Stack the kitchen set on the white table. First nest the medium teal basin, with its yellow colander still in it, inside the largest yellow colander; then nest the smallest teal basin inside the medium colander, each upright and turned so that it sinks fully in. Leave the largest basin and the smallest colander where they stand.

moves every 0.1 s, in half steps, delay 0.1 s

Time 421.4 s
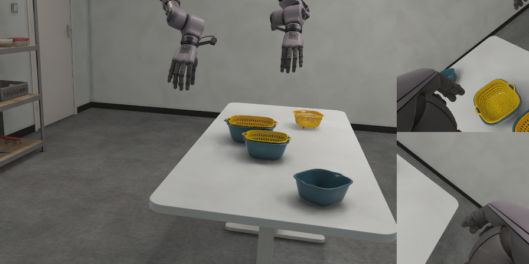C515 R499562627500600500477500403096t515488623i526605624m505606625r484606622l460602603e472478719 L591548665500600500523500597096t515512623i526395624m505394625r484394622l460398603e620497767

hold
B504502496
B513508487
B526515474
B539522462
B548526454
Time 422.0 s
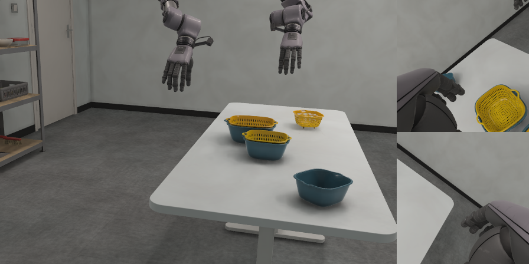C515 R491562618500600500471500404096t515488623i526605624m505606625r484606622l460602603e471478711 L585549649500600500529500596096t515512623i526395624m505394625r484394622l460398603e621497748

B551528450
B551528450
B547526454
B540522460
B529516471
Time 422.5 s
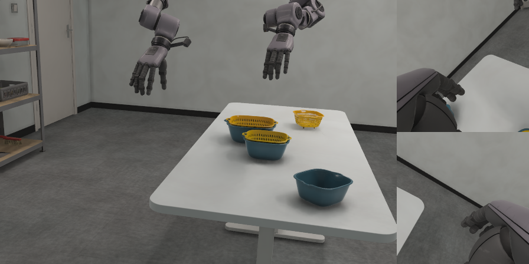C515 R470562596500600500456500410096t515488623i526605624m505606625r484606622l460602603e466478694 L568548611500600500544500590096t515512623i526395624m505394625r484394622l460398603e620497708

B517509483
hold
hold
hold
hold
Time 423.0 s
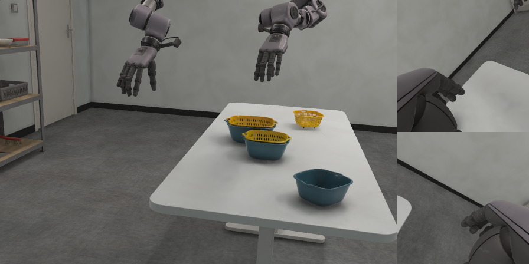C515 R463562592500600500452500412096t515488623i526605624m505606625r484606622l460602603e463478687 L562549603500600500548500588096t515512623i526395624m505394625r484394622l460398603e618497693

hold
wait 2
Lr500501500
Lr502518501l501505503
Lr504548490l507532506
Lr505562461l512559488
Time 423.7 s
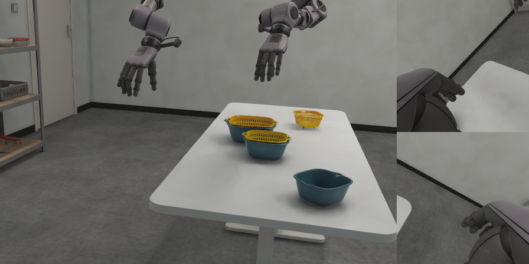C515 R463562591500600500452500412096t515488623i526605624m505606625r484606622l460602603e463478687 L562548602500600500548500588096t515512623i526395624m505394625r484399622l461399604e618497693

Lr503543449l511555461
Lr501517462l505529452
Lr500502481
Lr500500492l500500491
L500502500t500499500i500501500m500501500l500500497
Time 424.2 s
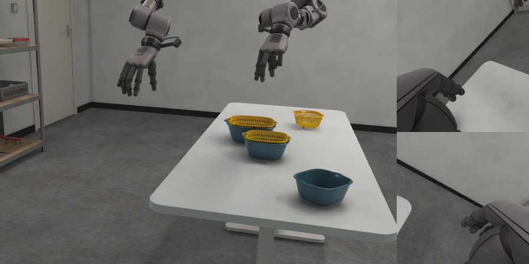C515 R463562591500600500452500412096t515488623i526605624m505606625r484606622l460602603e463478687 L562548602500600500548500588096t515512623i526395624m505394625r489460571l473463563e618497693

L501512503503498499500t500496501i500504501m500505500
L503524507504496498500t500492501i499507501m500508500
L505542511505494496500t500490501i499509501m500510500
L508558513508490496500t500489500i499510500m500511500
L509574516511488495500t500490500i499510500m500511500
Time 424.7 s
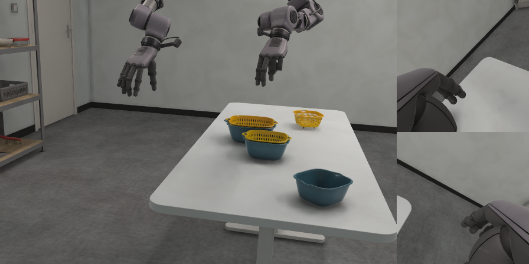C515 R463562591500600500452500412096t515488623i526605624m505606625r484606622l460602603e463478687 L563555604502600503545496589084t515502624i525404626m505403625r489460566l473463560e612502696

L511584520512486494500t500490500i499510500m500511500
L511594522513484495500t500489500i499510500m500511500
L511594522513484495500t500489500i499510500m500511500
L512586521513486495500t500489500i499510500m500511500
L510576517511488495500t500490500i499511500m500511500
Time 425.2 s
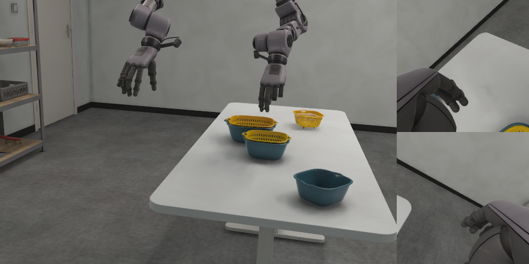C515 R463562591500600500452500412096t515488623i526605624m505606625r484606622l460602603e463478687 L566579610505599516532483593050t515486624i523420626m505421625r489460566l473463560e598511700

L510564514508490496500t500490500i499506500m500505500
L506552512507492497500t500498500i499506500m500505500
L506538509507494497500t500497500
L504526505504496498500i500503499
L503514502t500490498i500506498m500505498r500500498l500500498
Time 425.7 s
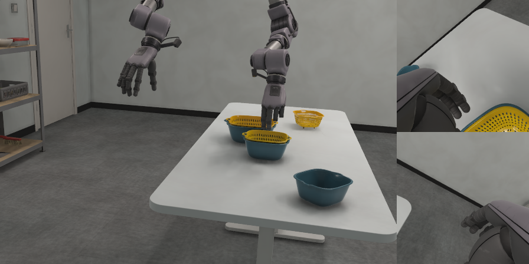C515 R463562591500600500452500412096t515488623i526605624m505606625r484606622l460602603e463478687 L568592614506597523525476594032t515478624i522430626m505431625r489460566l473463560e592513699

L501506503500498500500t500499500i500501500m500501500r500500499l500499500
Lt500498500i500501500m500501500
Lt500503501i500497501m500498501r500500501l500500501
L500500500
L501512496
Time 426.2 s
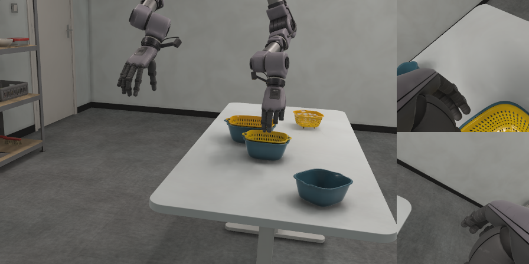C515 R463562591500600500452500412096t515488623i526605624m505606625r484606622l460602603e463478687 L568594614506597524523475594026t515474624i522432625m505433625r489460566l473462560e591514699

L498526492
L495540489
L494548488t500498500i500502500m500501500
L497544491t500494500i499506500m500505500
L497538493
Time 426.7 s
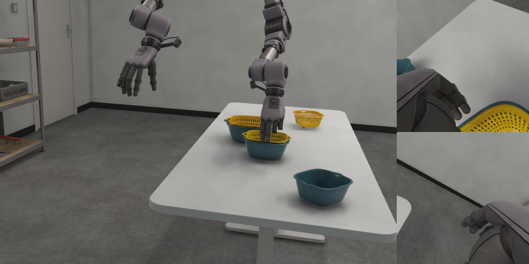C515 R463562591500600500452500412096t515488623i526605624m505606625r484606622l460602603e463478687 L568603612506597524523475594026t515473624i522432626m505432625r489460566l473462560e586515695

L499530497t500495500i499506500m500505500
L500520500t500496500i499506500m500505500
L502512501t500496500i499506500m500505500
Lt500496500i499506500m500505500
Lt500495500i499506500m500505500
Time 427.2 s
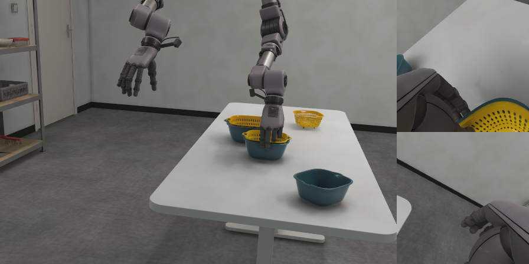C515 R463562591500600500452500412096t515488623i526605624m505606625r484606622l460602603e463478687 L568609611506597524523475594009t515466625i521442626m505441625r489460566l473462560e581515692

Lt500495500i499506500m500505500
Lt500495500i500502499m500505500
Lt500497499i500505498m500501499
Lt501487495i499510496m500504497r500500498l500500499
Lt503474489i499514494m500509495r500500497l500500497
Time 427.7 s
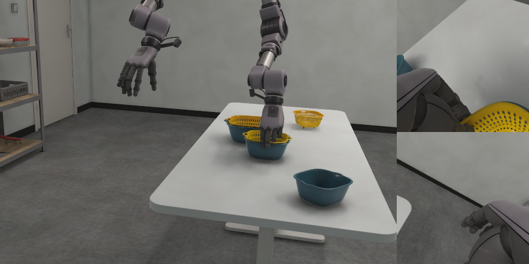C515 R463562591500600500452500412096t515488623i526605624m505606625r484606622l460602603e463478687 L567609611506597524523475594003t515465625i521447626m505447625r489460566l473462560e581515691

Lt505463481i499517491m500513492
L500500500i499517492m500511494r500500497l500500497
Lt506465482r500500497l500500498
Lt506467483m500512493l500500498
Lt506468484r500500497l500500498
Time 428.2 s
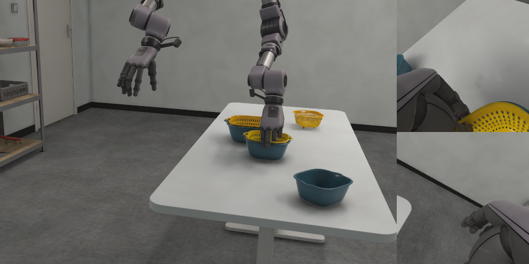C515 R463562591500600500452500412096t515488623i526605624m505606625r484606622l460602603e463478687 L568609611506597524523475594000t514461624i521448626m505448624r489460561l473462555e581515691

hold
L500496500r500499497l500499498
L499484502
L500470500
L500458500t507467484r500499499l500499498
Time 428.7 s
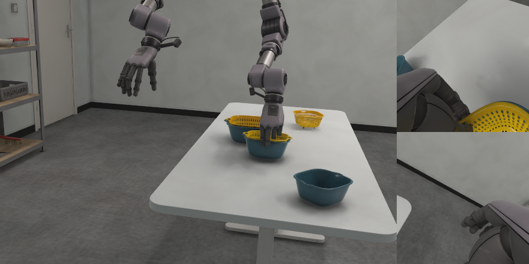C515 R463562591500600500452500412096t515488623i526605624m505606625r484606622l460602603e463478687 L567607611506597524523475594000t514462624i521448626m505449623r488459557l473461553e582515692

L503448499
L503434499
L501422503
L499412509502498501500
L495416528
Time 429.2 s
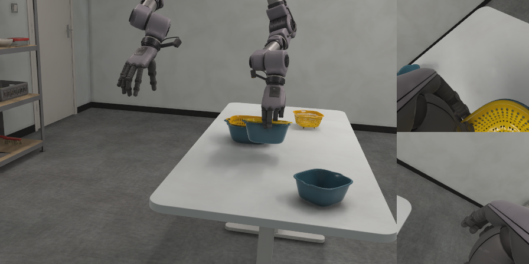C515 R463562591500600500452500412096t515488623i526605624m505606625r484606622l460602603e463478687 L568590612506597523523476594000t516462624i521448626m505449623r488458557l472461551e591514698

L493430556502498501500
L489454583502496501500
L488478599
L486496605502496501500
L485504606
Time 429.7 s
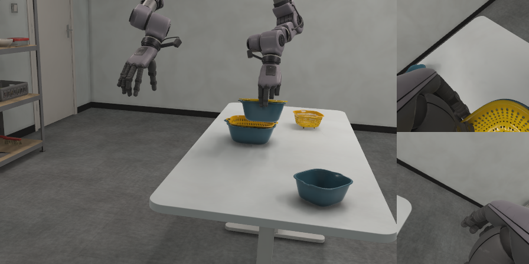C515 R463562591500600500452500412096t515488623i526605624m505606625r484606622l460602603e463478687 L565577631505597524521476595000t516462624i521448626m505449623r488458557l472461551e601510713

L487504603500496500500
L488504591500496500500
L489502580
L491502566503498499500t504467483m500511494r500499499l500499500
L495502550
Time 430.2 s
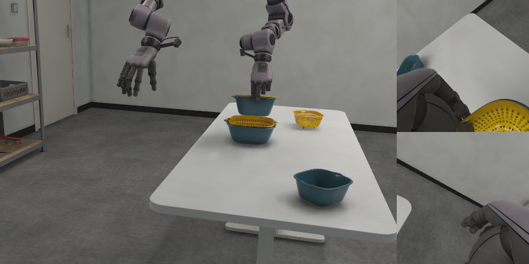C515 R463562591500600500452500412096t515488623i526605624m505606625r484606622l460602603e463478687 L562577656504597523518476596000t516462624i521448626m505449623r488458557l472461551e596506739

L495502535
L497500522
L499500509502498501500
hold
hold
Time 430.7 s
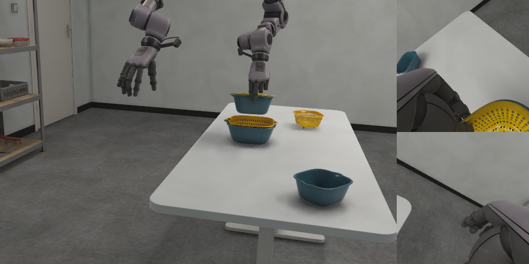C515 R463562591500600500452500412096t515488623i526605624m505606625r484606622l460602603e463478687 L561578663504597524517475596000t515462624i521448626m505449623r488457556l472460551e592503747

L500500500
L500506500
L500522500500502500500
L499538497501504498500
L499556497501504498500
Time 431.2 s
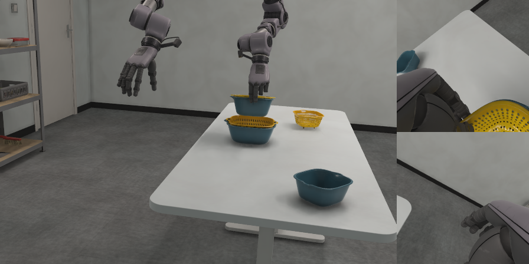C515 R463562591500600500452500412096t515488623i526605624m505606625r484606622l460602603e463478687 L561581662504597524517475595000t515462624i521448626m505449623r488457556l472460551e592504747

L499562497497502501500
L500562500492500502500
L501552503489500502500
L501540503486500503500
L502528501486500503500
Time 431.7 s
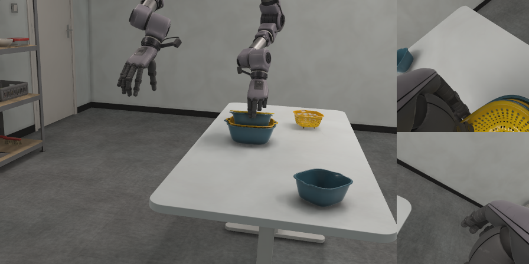C515 R463562591500600500452500412096t515488623i526605624m505606625r484606622l460602603e463478687 L561597662503598517519483597000t515462624i521448626m505449623r488457556l472460551e587506744

L502522501489500502500
L501516503489500502500t502481492i499509496m500506497
L499510502492500502500t500498500i500501500m500501500
L499508502t500501500i500499500m500499500
hold
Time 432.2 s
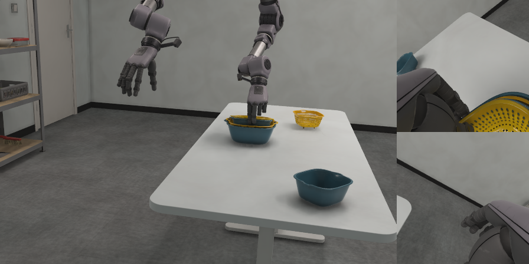C515 R463562591500600500452500412096t515488623i526605624m505606625r484606622l460602603e463478687 L561601662502600509519491598001t515463625i521446626m505448624r488457556l472460551e586506745

L500500500t500500499i500500499m500499499
Lt500500499i500499500
Lt500504500i500496500m500496500
Lt500508500i501489500m500489501r500502504l500502504
Lt500510500i501486500m500484501r500501505l500501504
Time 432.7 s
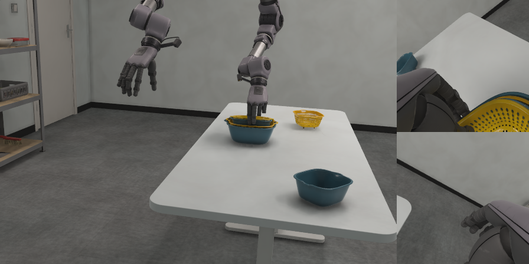C515 R463562591500600500452500412096t515488623i526605624m505606625r484606622l460602603e463478687 L561601662502600509519491598007t515466624i521444626m505444623r488457556l472460551e586506745

Lt500508500m500486501r500501505l500501504
Lt500504500i500495499m500494501r500501506l500501505
Lm500500501
Lr500501504l500501503
hold
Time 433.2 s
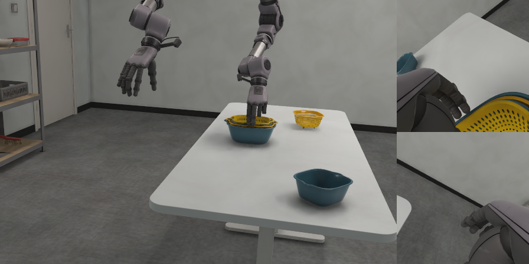C515 R463562591500600500452500412096t515488623i526605624m505606625r484606622l460602603e463478687 L561601662502600509519491598029t515475624i522431625m505430625r489459564l473462558e586506745

Lm500501500
L500494500
L500484500
L500472500
L500460500
L502456501
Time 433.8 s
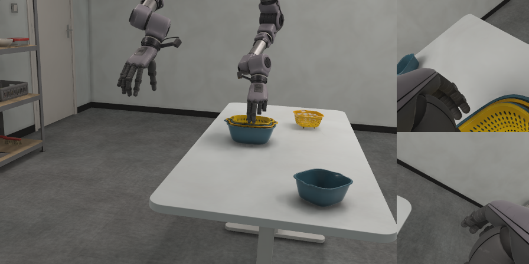C515 R463562591500600500452500412096t515488623i526605624m505606625r484606622l460602603e463478687 L561598662502600509519491598028t515475624i522431625m505432625r489460566l473462559e587505747

L500460500
L500466500
L500474500
L500486500
hold
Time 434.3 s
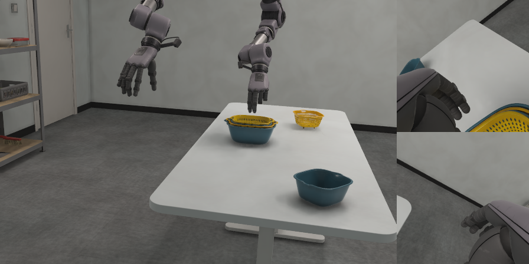C515 R463562591500600500452500412096t515488623i526605624m505606625r484606622l460602603e463478687 L561588662502600509519491598028t515475624i522431625m505432625r489460566l473462559e589502750

L500500500
hold
hold
B500502498
B502510493
B505521485
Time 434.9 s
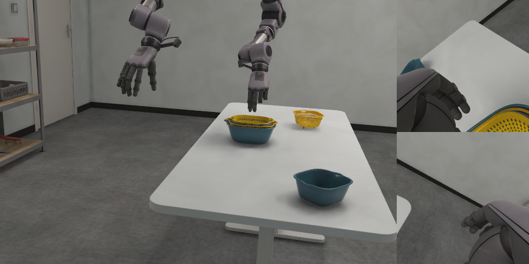C515 R463562591500600500451500413096t515488623i526605624m505606625r484606622l460602603e464478687 L561588661502600509520490598028t515475624i522431625m505432625r489460566l473462559e591502749

B508532476
L502498497 B510542469
B512551462
B514557458
B516562454
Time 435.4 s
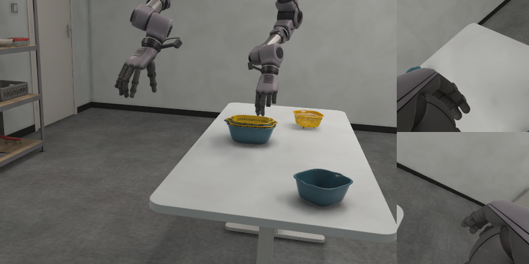C515 R463562583500600500442500418096t515488623i526605624m505606625r484606622l460602603e472478680 L568587643503600509530491595028t515475624i522431625m505432625r489460566l473462559e604502731

B517564452
B516563452
L497500501499500502500 B516564451
B516561454
B515555459
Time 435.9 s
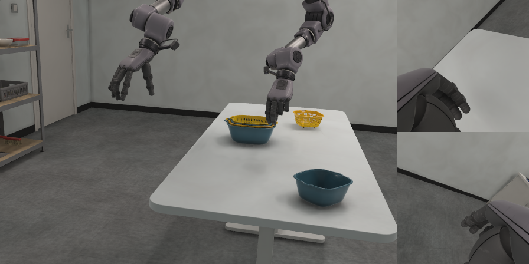C515 R460562570500600500429500430096t515488623i526605624m505606625r484606622l460602603e486478664 L574587610504600508546491588028t515475624i522431625m505432625r489460566l473462559e625502691

B512547465
B509539471
B506529478
B504518486
hold
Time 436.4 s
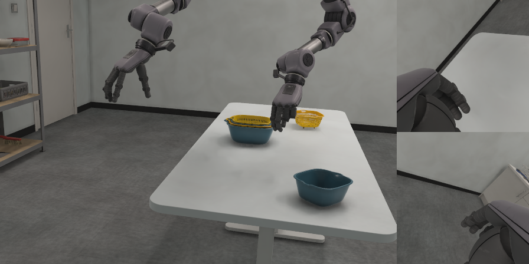C515 R457562562500600500421500438096t515488623i526605624m505606625r484606622l460602603e494478651 L574587589505600507556491582028t515475624i522431625m505432625r489460566l473462559e635502660

hold
hold
hold
hold
hold
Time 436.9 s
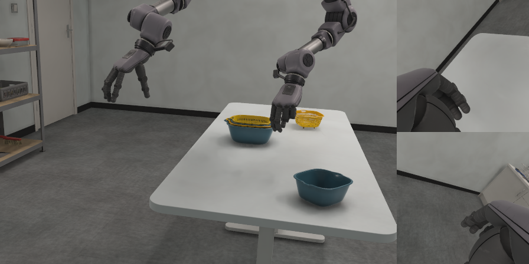C515 R457562562500600500421500439096t515488623i526605624m505606625r484606622l460602603e494478650 L574587588505600507556491582028t515475624i522431625m505432625r489460566l473462559e636502658

L504500489500494500500
L511502474502486498500
L518502459502480498500
L522502451502474498500
L528504442502468498500
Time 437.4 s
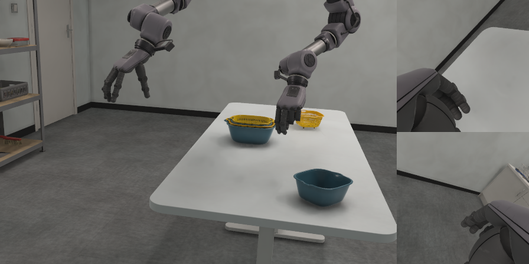C515 R457562562500600500421500439096t515488623i526605624m505606625r484606622l460602603e494478650 L577588582504599509547490588028t515475624i522431625m505432625r489460566l473462559e637503653

L529504434504464499500
L533504427505462497500
L532504429505462497500
L532504431504462499500
L532504431504464499500
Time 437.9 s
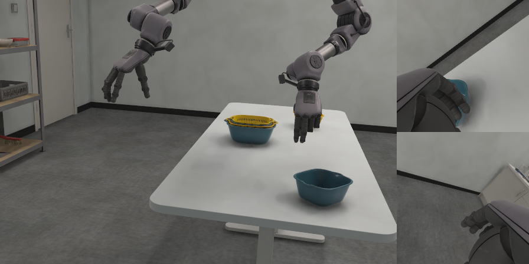C515 R457562562500600500421500439096t515488623i526605624m505606625r484606622l460602603e494478650 L585589564502599515514485598028t515475624i522431625m505432625r489460566l473462559e641504636

L532504431504464499500
L532504431504462499500
L532504431504462499500
L532504429504462501500
L532508429504462501500
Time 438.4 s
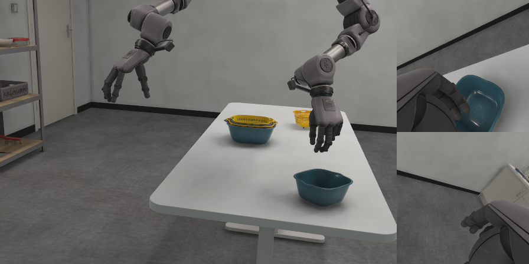C515 R457562562500600500421500439096t515488623i526605624m505606625r484606622l460602603e494478650 L595590543494598519476480595028t515475624i522431625m505432625r489460566l473462559e640504616

L531510433504464501500
L528512438504466501500
L528516440504468501500
L524518450502472500500
L520516461502478500500
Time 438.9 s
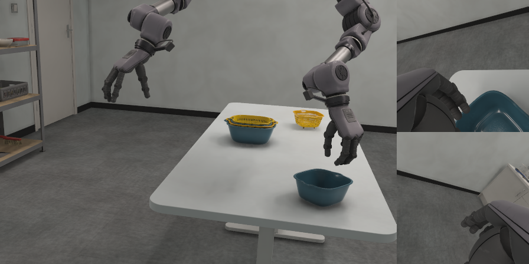C515 R457562562500600500421500439096t515488623i526605624m505606625r484606622l460602603e494478650 L602594527487597520449476582028t515475624i522431625m505432625r489460566l473462559e633504602

L513512474502486500500
L508508481500490500500
hold
hold
hold
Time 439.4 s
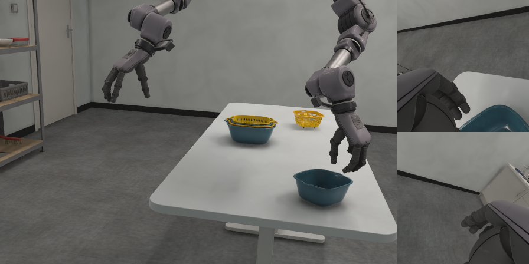C515 R457562562500600500421500439096t515488623i526605624m505606625r484606622l460602603e494478650 L604596523485597520442475578028t515475624i522431625m505432625r489460566l473462559e630505599

hold
L503514496500500498500
L505530493
L506544491500502500500
L508548491500502500500t500499500m500502500
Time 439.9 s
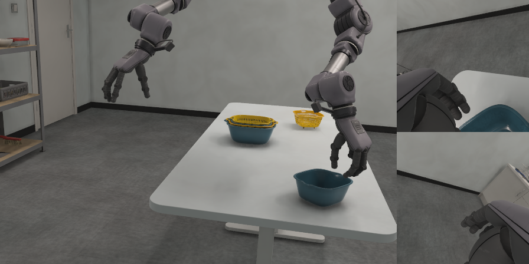C515 R457562562500600500421500439096t515488623i526605624m505606625r484606622l460602603e494478650 L605600522486597520442475578028t515475624i522431625m505432625r489460566l473462559e627506599

L505546495t500495500i500503500m500505500
L501538496m500505500
L500528498t500496500i500503500m500505500
L500518498t500496500i500503500m500505500
Lt500496500i500503500m500505500
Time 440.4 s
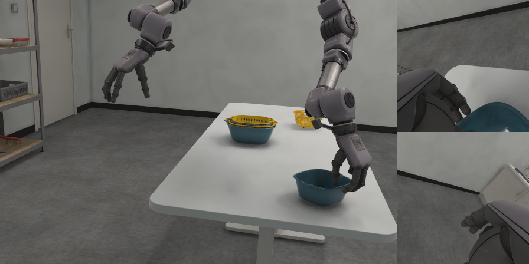C515 R457562562500600500421500439096t515488623i526605624m505606625r484606622l460602603e494478650 L606610521486597520443475578019t515470624i522434625m505438625r489460566l473462559e615509596

L500504500t500496500i500504500m500505500
Lt500496500i500504500m500505500
L500500500t500496500i500504500m500505500
Lt500496500i500504500m500505500
Lt500496500i500504500m500505500
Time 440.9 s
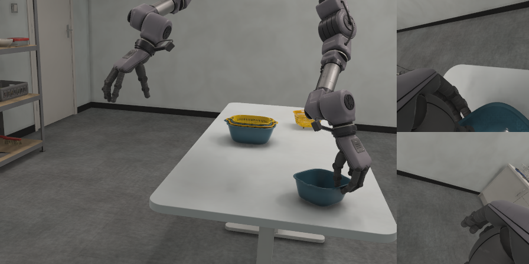C515 R457562562500600500421500439096t515488623i526605624m505606625r484606622l460602603e494478650 L606611521486597520443475578006t515464624i522440625m505446626r489460566l473462559e614510595

Lt500496500i500504500
L500498500t500501500i500504500m500501499
L500488500t500501500i500504500m500500499
L500476500i500504500
L502462500t501492498i500502499m500504499
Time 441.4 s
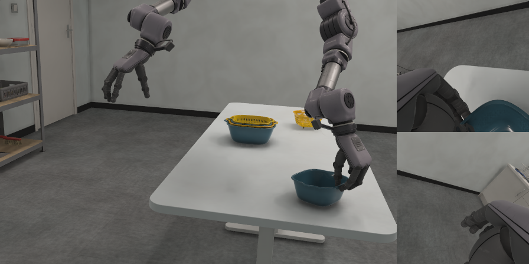C515 R457562562500600500421500439096t515488623i526605624m505606625r484606622l460602603e494478650 L606608521486597520443475578001t515464625i521446625m505448625r489460566l473462559e617509596

L500450498t502479492i499507496m500509495r500500498l500500498
L500440498t504469486i499513494m500514492r500500497
L500430500t504468484i499515493m500515491l500500497
L500420500t504470485i499516493r500500497
L500420500m500515491r500500497l500500498
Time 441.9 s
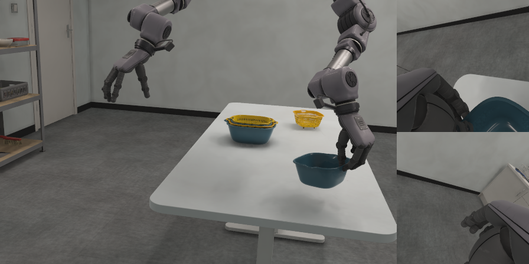C515 R457562562500600500421500439096t515488623i526605624m505606625r484606622l460602603e494478650 L606594521486597520443476578000t515459624i521447625m505450625r489460563l473462556e629505598

L500428500l500500498
L500444500r500500497l500500498
L500460500
L500474500r500499497l500499498
L500486500
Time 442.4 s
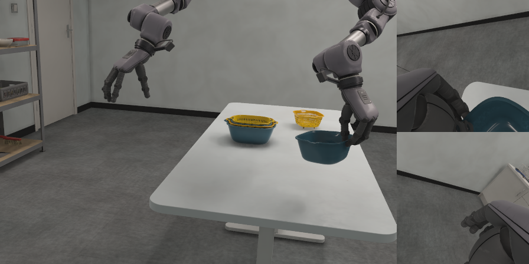C515 R457562562500600500421500439096t515488623i526605624m505606625r484606622l460602603e494478650 L606578521486597520443476578000t515459624i521447625m505450624r489460559l473462554e643494594

hold
Lr500499499l500499499
hold
hold
Lr500499499l500499499
L498500500
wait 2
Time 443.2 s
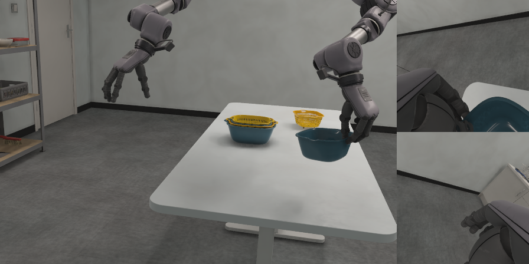C515 R457562562500600500421500439096t515488623i526605624m505606625r484606622l460602603e494478650 L606577521486597520443475578000t515459624i521447625m505450624r488457556l472460551e644493593

hold
B500499500
B498493499
B494484498
B490472497
B486462496
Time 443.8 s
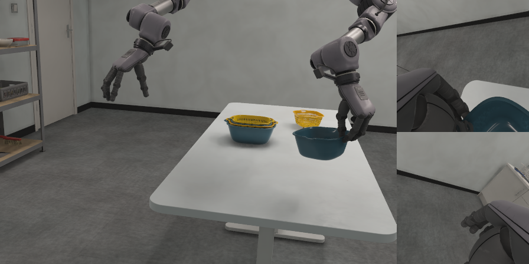C515 R455562567500600500421500439096t515488623i526605624m505606625r484606622l460602603e493478653 L603577525486597520443475579000t515459624i521447625m505450624r488457556l472460551e642493596

L498502502 B483454495
B481447494
B479442494
B478439494
B476436493
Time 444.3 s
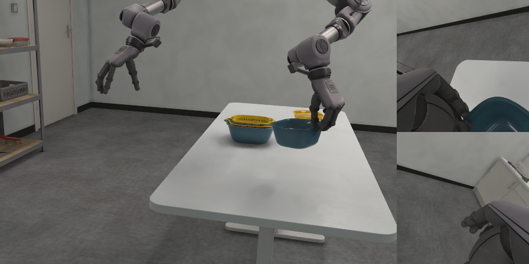C515 R444562597500600500419500441096t515488623i526605624m505606625r484606622l460602603e485478680 L591577552486597521445475580000t515459624i521447625m505450624r488457556l472460551e633493620

B477437493
Lt503471485 B479442493
B480445494
B482452495
B485460496
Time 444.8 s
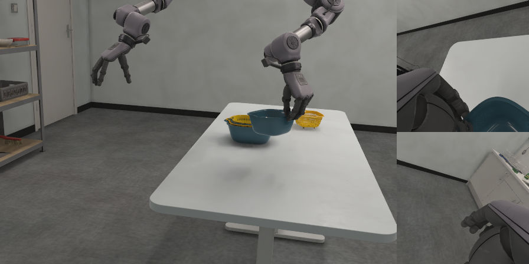C515 R432562633500600500418500443096t515488623i526605624m505606625r484606622l460602603e474478715 L578577584487597521447475581000t515459624i521447625m505450624r488457556l472460551e621493652

B489470496
B493481497
B497491499
hold
hold
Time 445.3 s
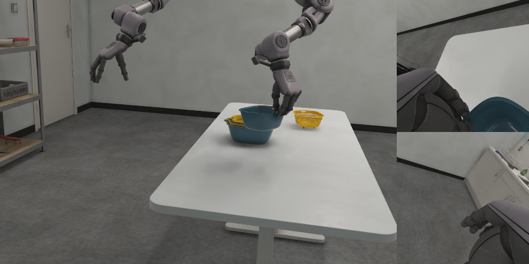C515 R427562646500600500418500443096t515488623i526605624m505606625r484606622l460602603e470478731 L573577596487597521448475581000t515459624i521447625m505450624r488457556l472460551e616493666

hold
hold
hold
hold
L498500512500504500500
L495500525500508500500
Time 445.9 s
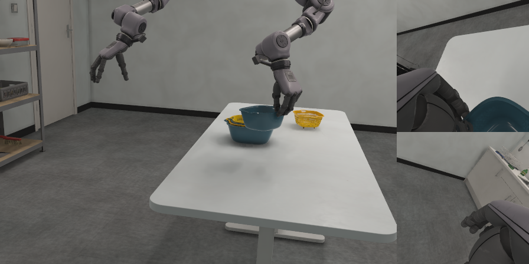C515 R427562645500600500418500443096t515488623i526605624m505606625r484606622l460602603e470478731 L574577595487597521448475581000t515459624i521447625m505450624r488457556l472460551e616493665

L493502537500512502500
L492502547500514502500
L490502559500518500500
L486502573500522500500
L482502584502526500500
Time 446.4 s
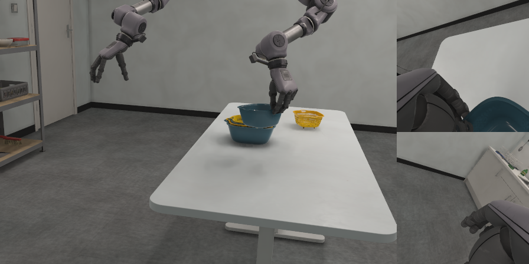C515 R427562645500600500418500443096t515488623i526605624m505606625r484606622l460602603e470478731 L571578608490597522459476588000t515459624i521447625m505450624r488457556l472460551e622492674

L481502592502530500500
L478504600500532500500
L477504606500532500500
L477504606502532502500
L480504604502534502500
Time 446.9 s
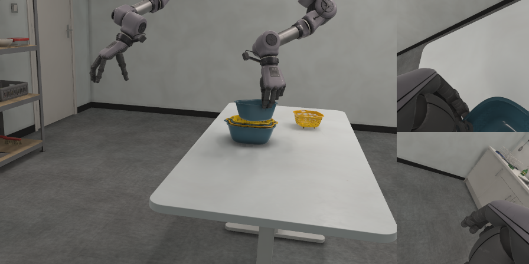C515 R427562646500600500418500443096t515488623i526605624m505606625r484606622l460602603e470478731 L567578631496597524482476595000t515459624i521447625m505450624r488457556l472460551e626495691

L483504599502532500500
L482502588500528500500
L484502574500524500500
L488502561502518500500
L492502543502514500500
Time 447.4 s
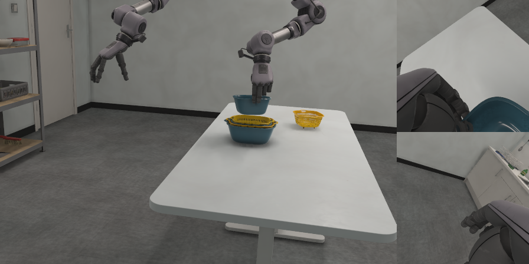C515 R427562646500600500418500443096t515488623i526605624m505606625r484606622l460602603e470478731 L562579656503597524509476597000t515459624i521447625m505450624r488457556l472460551e623498718

L494500527500510500500
L496500514
hold
L502500500
hold
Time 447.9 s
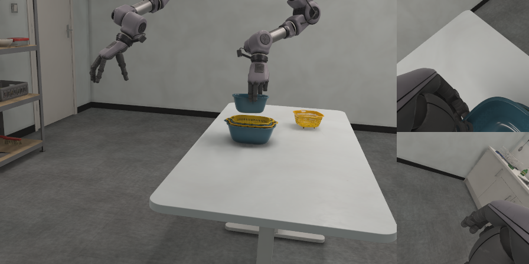C515 R427562646500600500418500443096t515488623i526605624m505606625r484606622l460602603e470478731 L560579663505597524516476596000t515459624i521447625m505450624r488457556l472460551e620498726

L500502500502500502500
L500508500502504502500
L500516500500510500500
L498526500500516500500t502472486i499516492
L498536500500522500500
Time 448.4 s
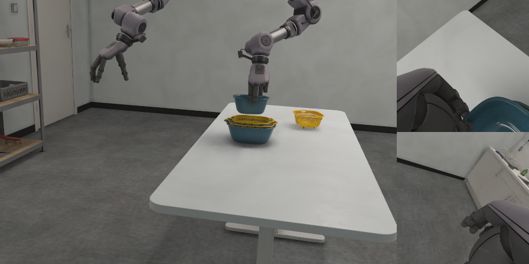C515 R427562645500600500418500443096t515488623i526605624m505606625r484606622l460602603e470478731 L561581663505597524520475595000t515459624i521447625m505450624r488457556l472460551e621498725

L500544498500522502500
L500550500498516502500
L500546500492508503500
L500536502485502506500
L502528502485500506500
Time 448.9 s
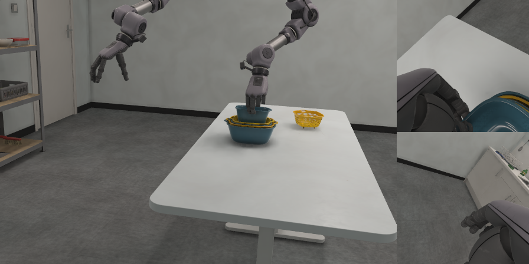C515 R427562645500600500418500443096t515488623i526605624m505606625r484606622l460602603e470478731 L560593663507598521534478591000t515459624i521447624m505450624r488457556l472460551e618500724

L501522504485500504500
L500516502487500504500
L502514502491500505500t502478490i499512495m500512493
L502510502494500503500t500492498i500504499m500504498
L500508502t500501500i500499500m500499500
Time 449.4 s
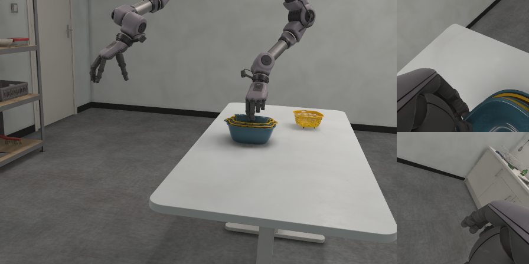C515 R427562646500600500418500443096t515488623i526605624m505606625r484606622l460602603e470478731 L561598663503600509535491593000t515460624i521447624m505450624r488457556l472460551e616501727

L500504502498500502500
Lt500500499i500500499
Lt500500499i500500499m500499500
Lt500502500i500498500m500497500
Lt500507500i501493500m500490500r500501503l500501502
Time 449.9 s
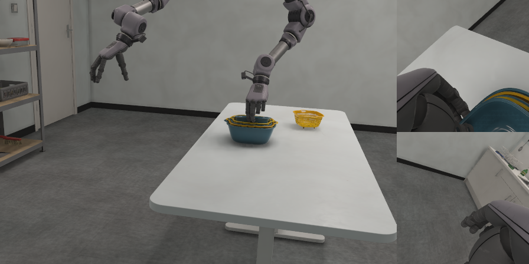C515 R427562645500600500418500443096t515488623i526605624m505606625r484606622l460602603e470478731 L561599663502600507536493593001t515462624i521445624m505448625r488457556l472460551e616501727

Lt500511500i501488500m500487500r500501505l501502505
L500500498t500511500i501488500m500487500r500501505l501502506
Li501492501r500501506l500501505
Li500497501m500496501r500501505l500500504
Li500500501r500501504
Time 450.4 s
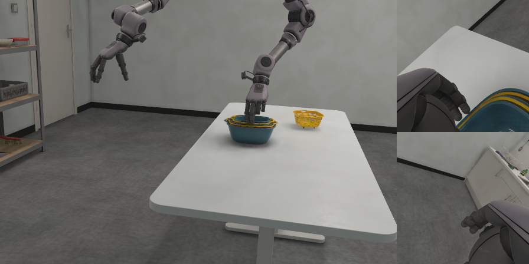C515 R427562645500600500418500443096t515488623i526605624m505606625r484606622l460602603e470478731 L561599663502600507536493593027t515474624i522431625m505433625r488459562l473462557e616501727

Li500501500
hold
L500492500t500504501i500497500m500497500
L500480500t500507501i501493500m500493500
L500464498t500510501i501490500m500490500
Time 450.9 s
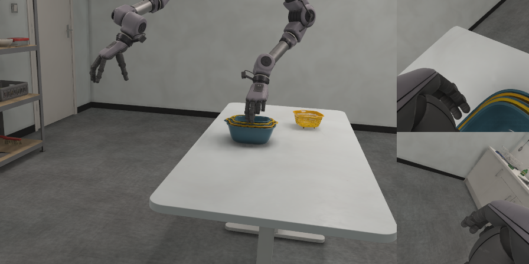C515 R427562645500600500418500443096t515488623i526605624m505606625r484606622l460602603e470478731 L561598663502600507536493593032t515477624i523430626m505430626r489460565l473462559e616501727

L500448498t500511500i501489500m500489500
L497432490t500511500i501489500m500489500
L495420477t500510500i501491500m500491500
L491420464
L490430456
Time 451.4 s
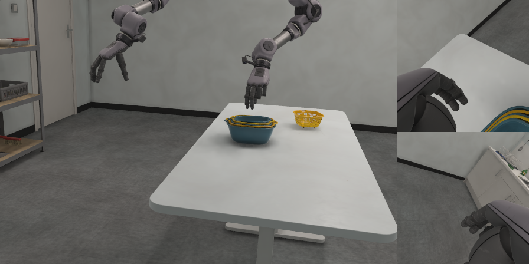C515 R427562646500600500418500443096t515488623i526605624m505606625r484606622l460602603e470478731 L560581660502600507536493593064t514493625i524414626m505414626r489460566l473462559e622495728

L490446456i500499500
L489458460
L492470469
L495480477
L498488486
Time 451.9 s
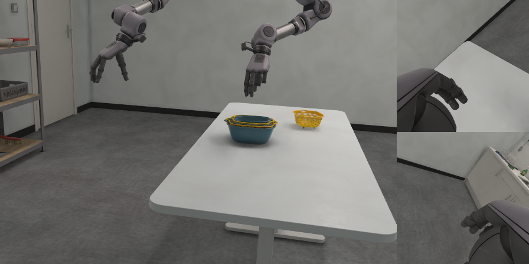C515 R427562645500600500418500443096t515488623i526605624m505606625r484606622l460602603e470478731 L558569650502600507536493593068t514495625i524412626m505412626r489460566l473462559e629493715

hold
hold
hold
L500500500
hold
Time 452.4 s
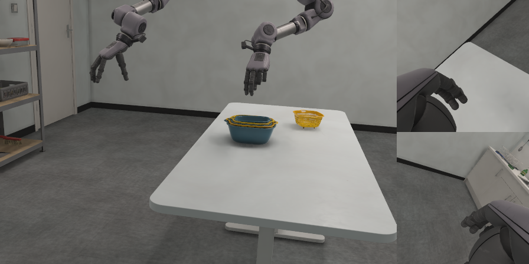C515 R427562645500600500418500443096t515488623i526605624m505606625r484606622l460602603e470478731 L557568648502600507536493593068t514495625i524412626m505412626r489460566l473462559e629493712

hold
hold
hold
hold
hold
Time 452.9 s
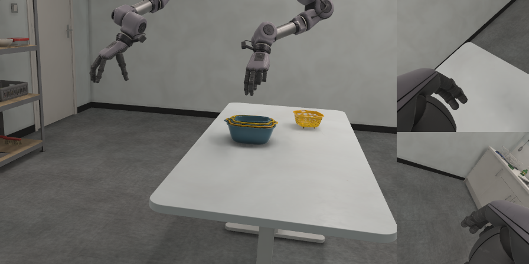C515 R427562645500600500418500443096t515488623i526605624m505606625r484606622l460602603e470478731 L557568648502600507536493593068t514495625i524412626m505412626r489460566l473462559e629493712

done
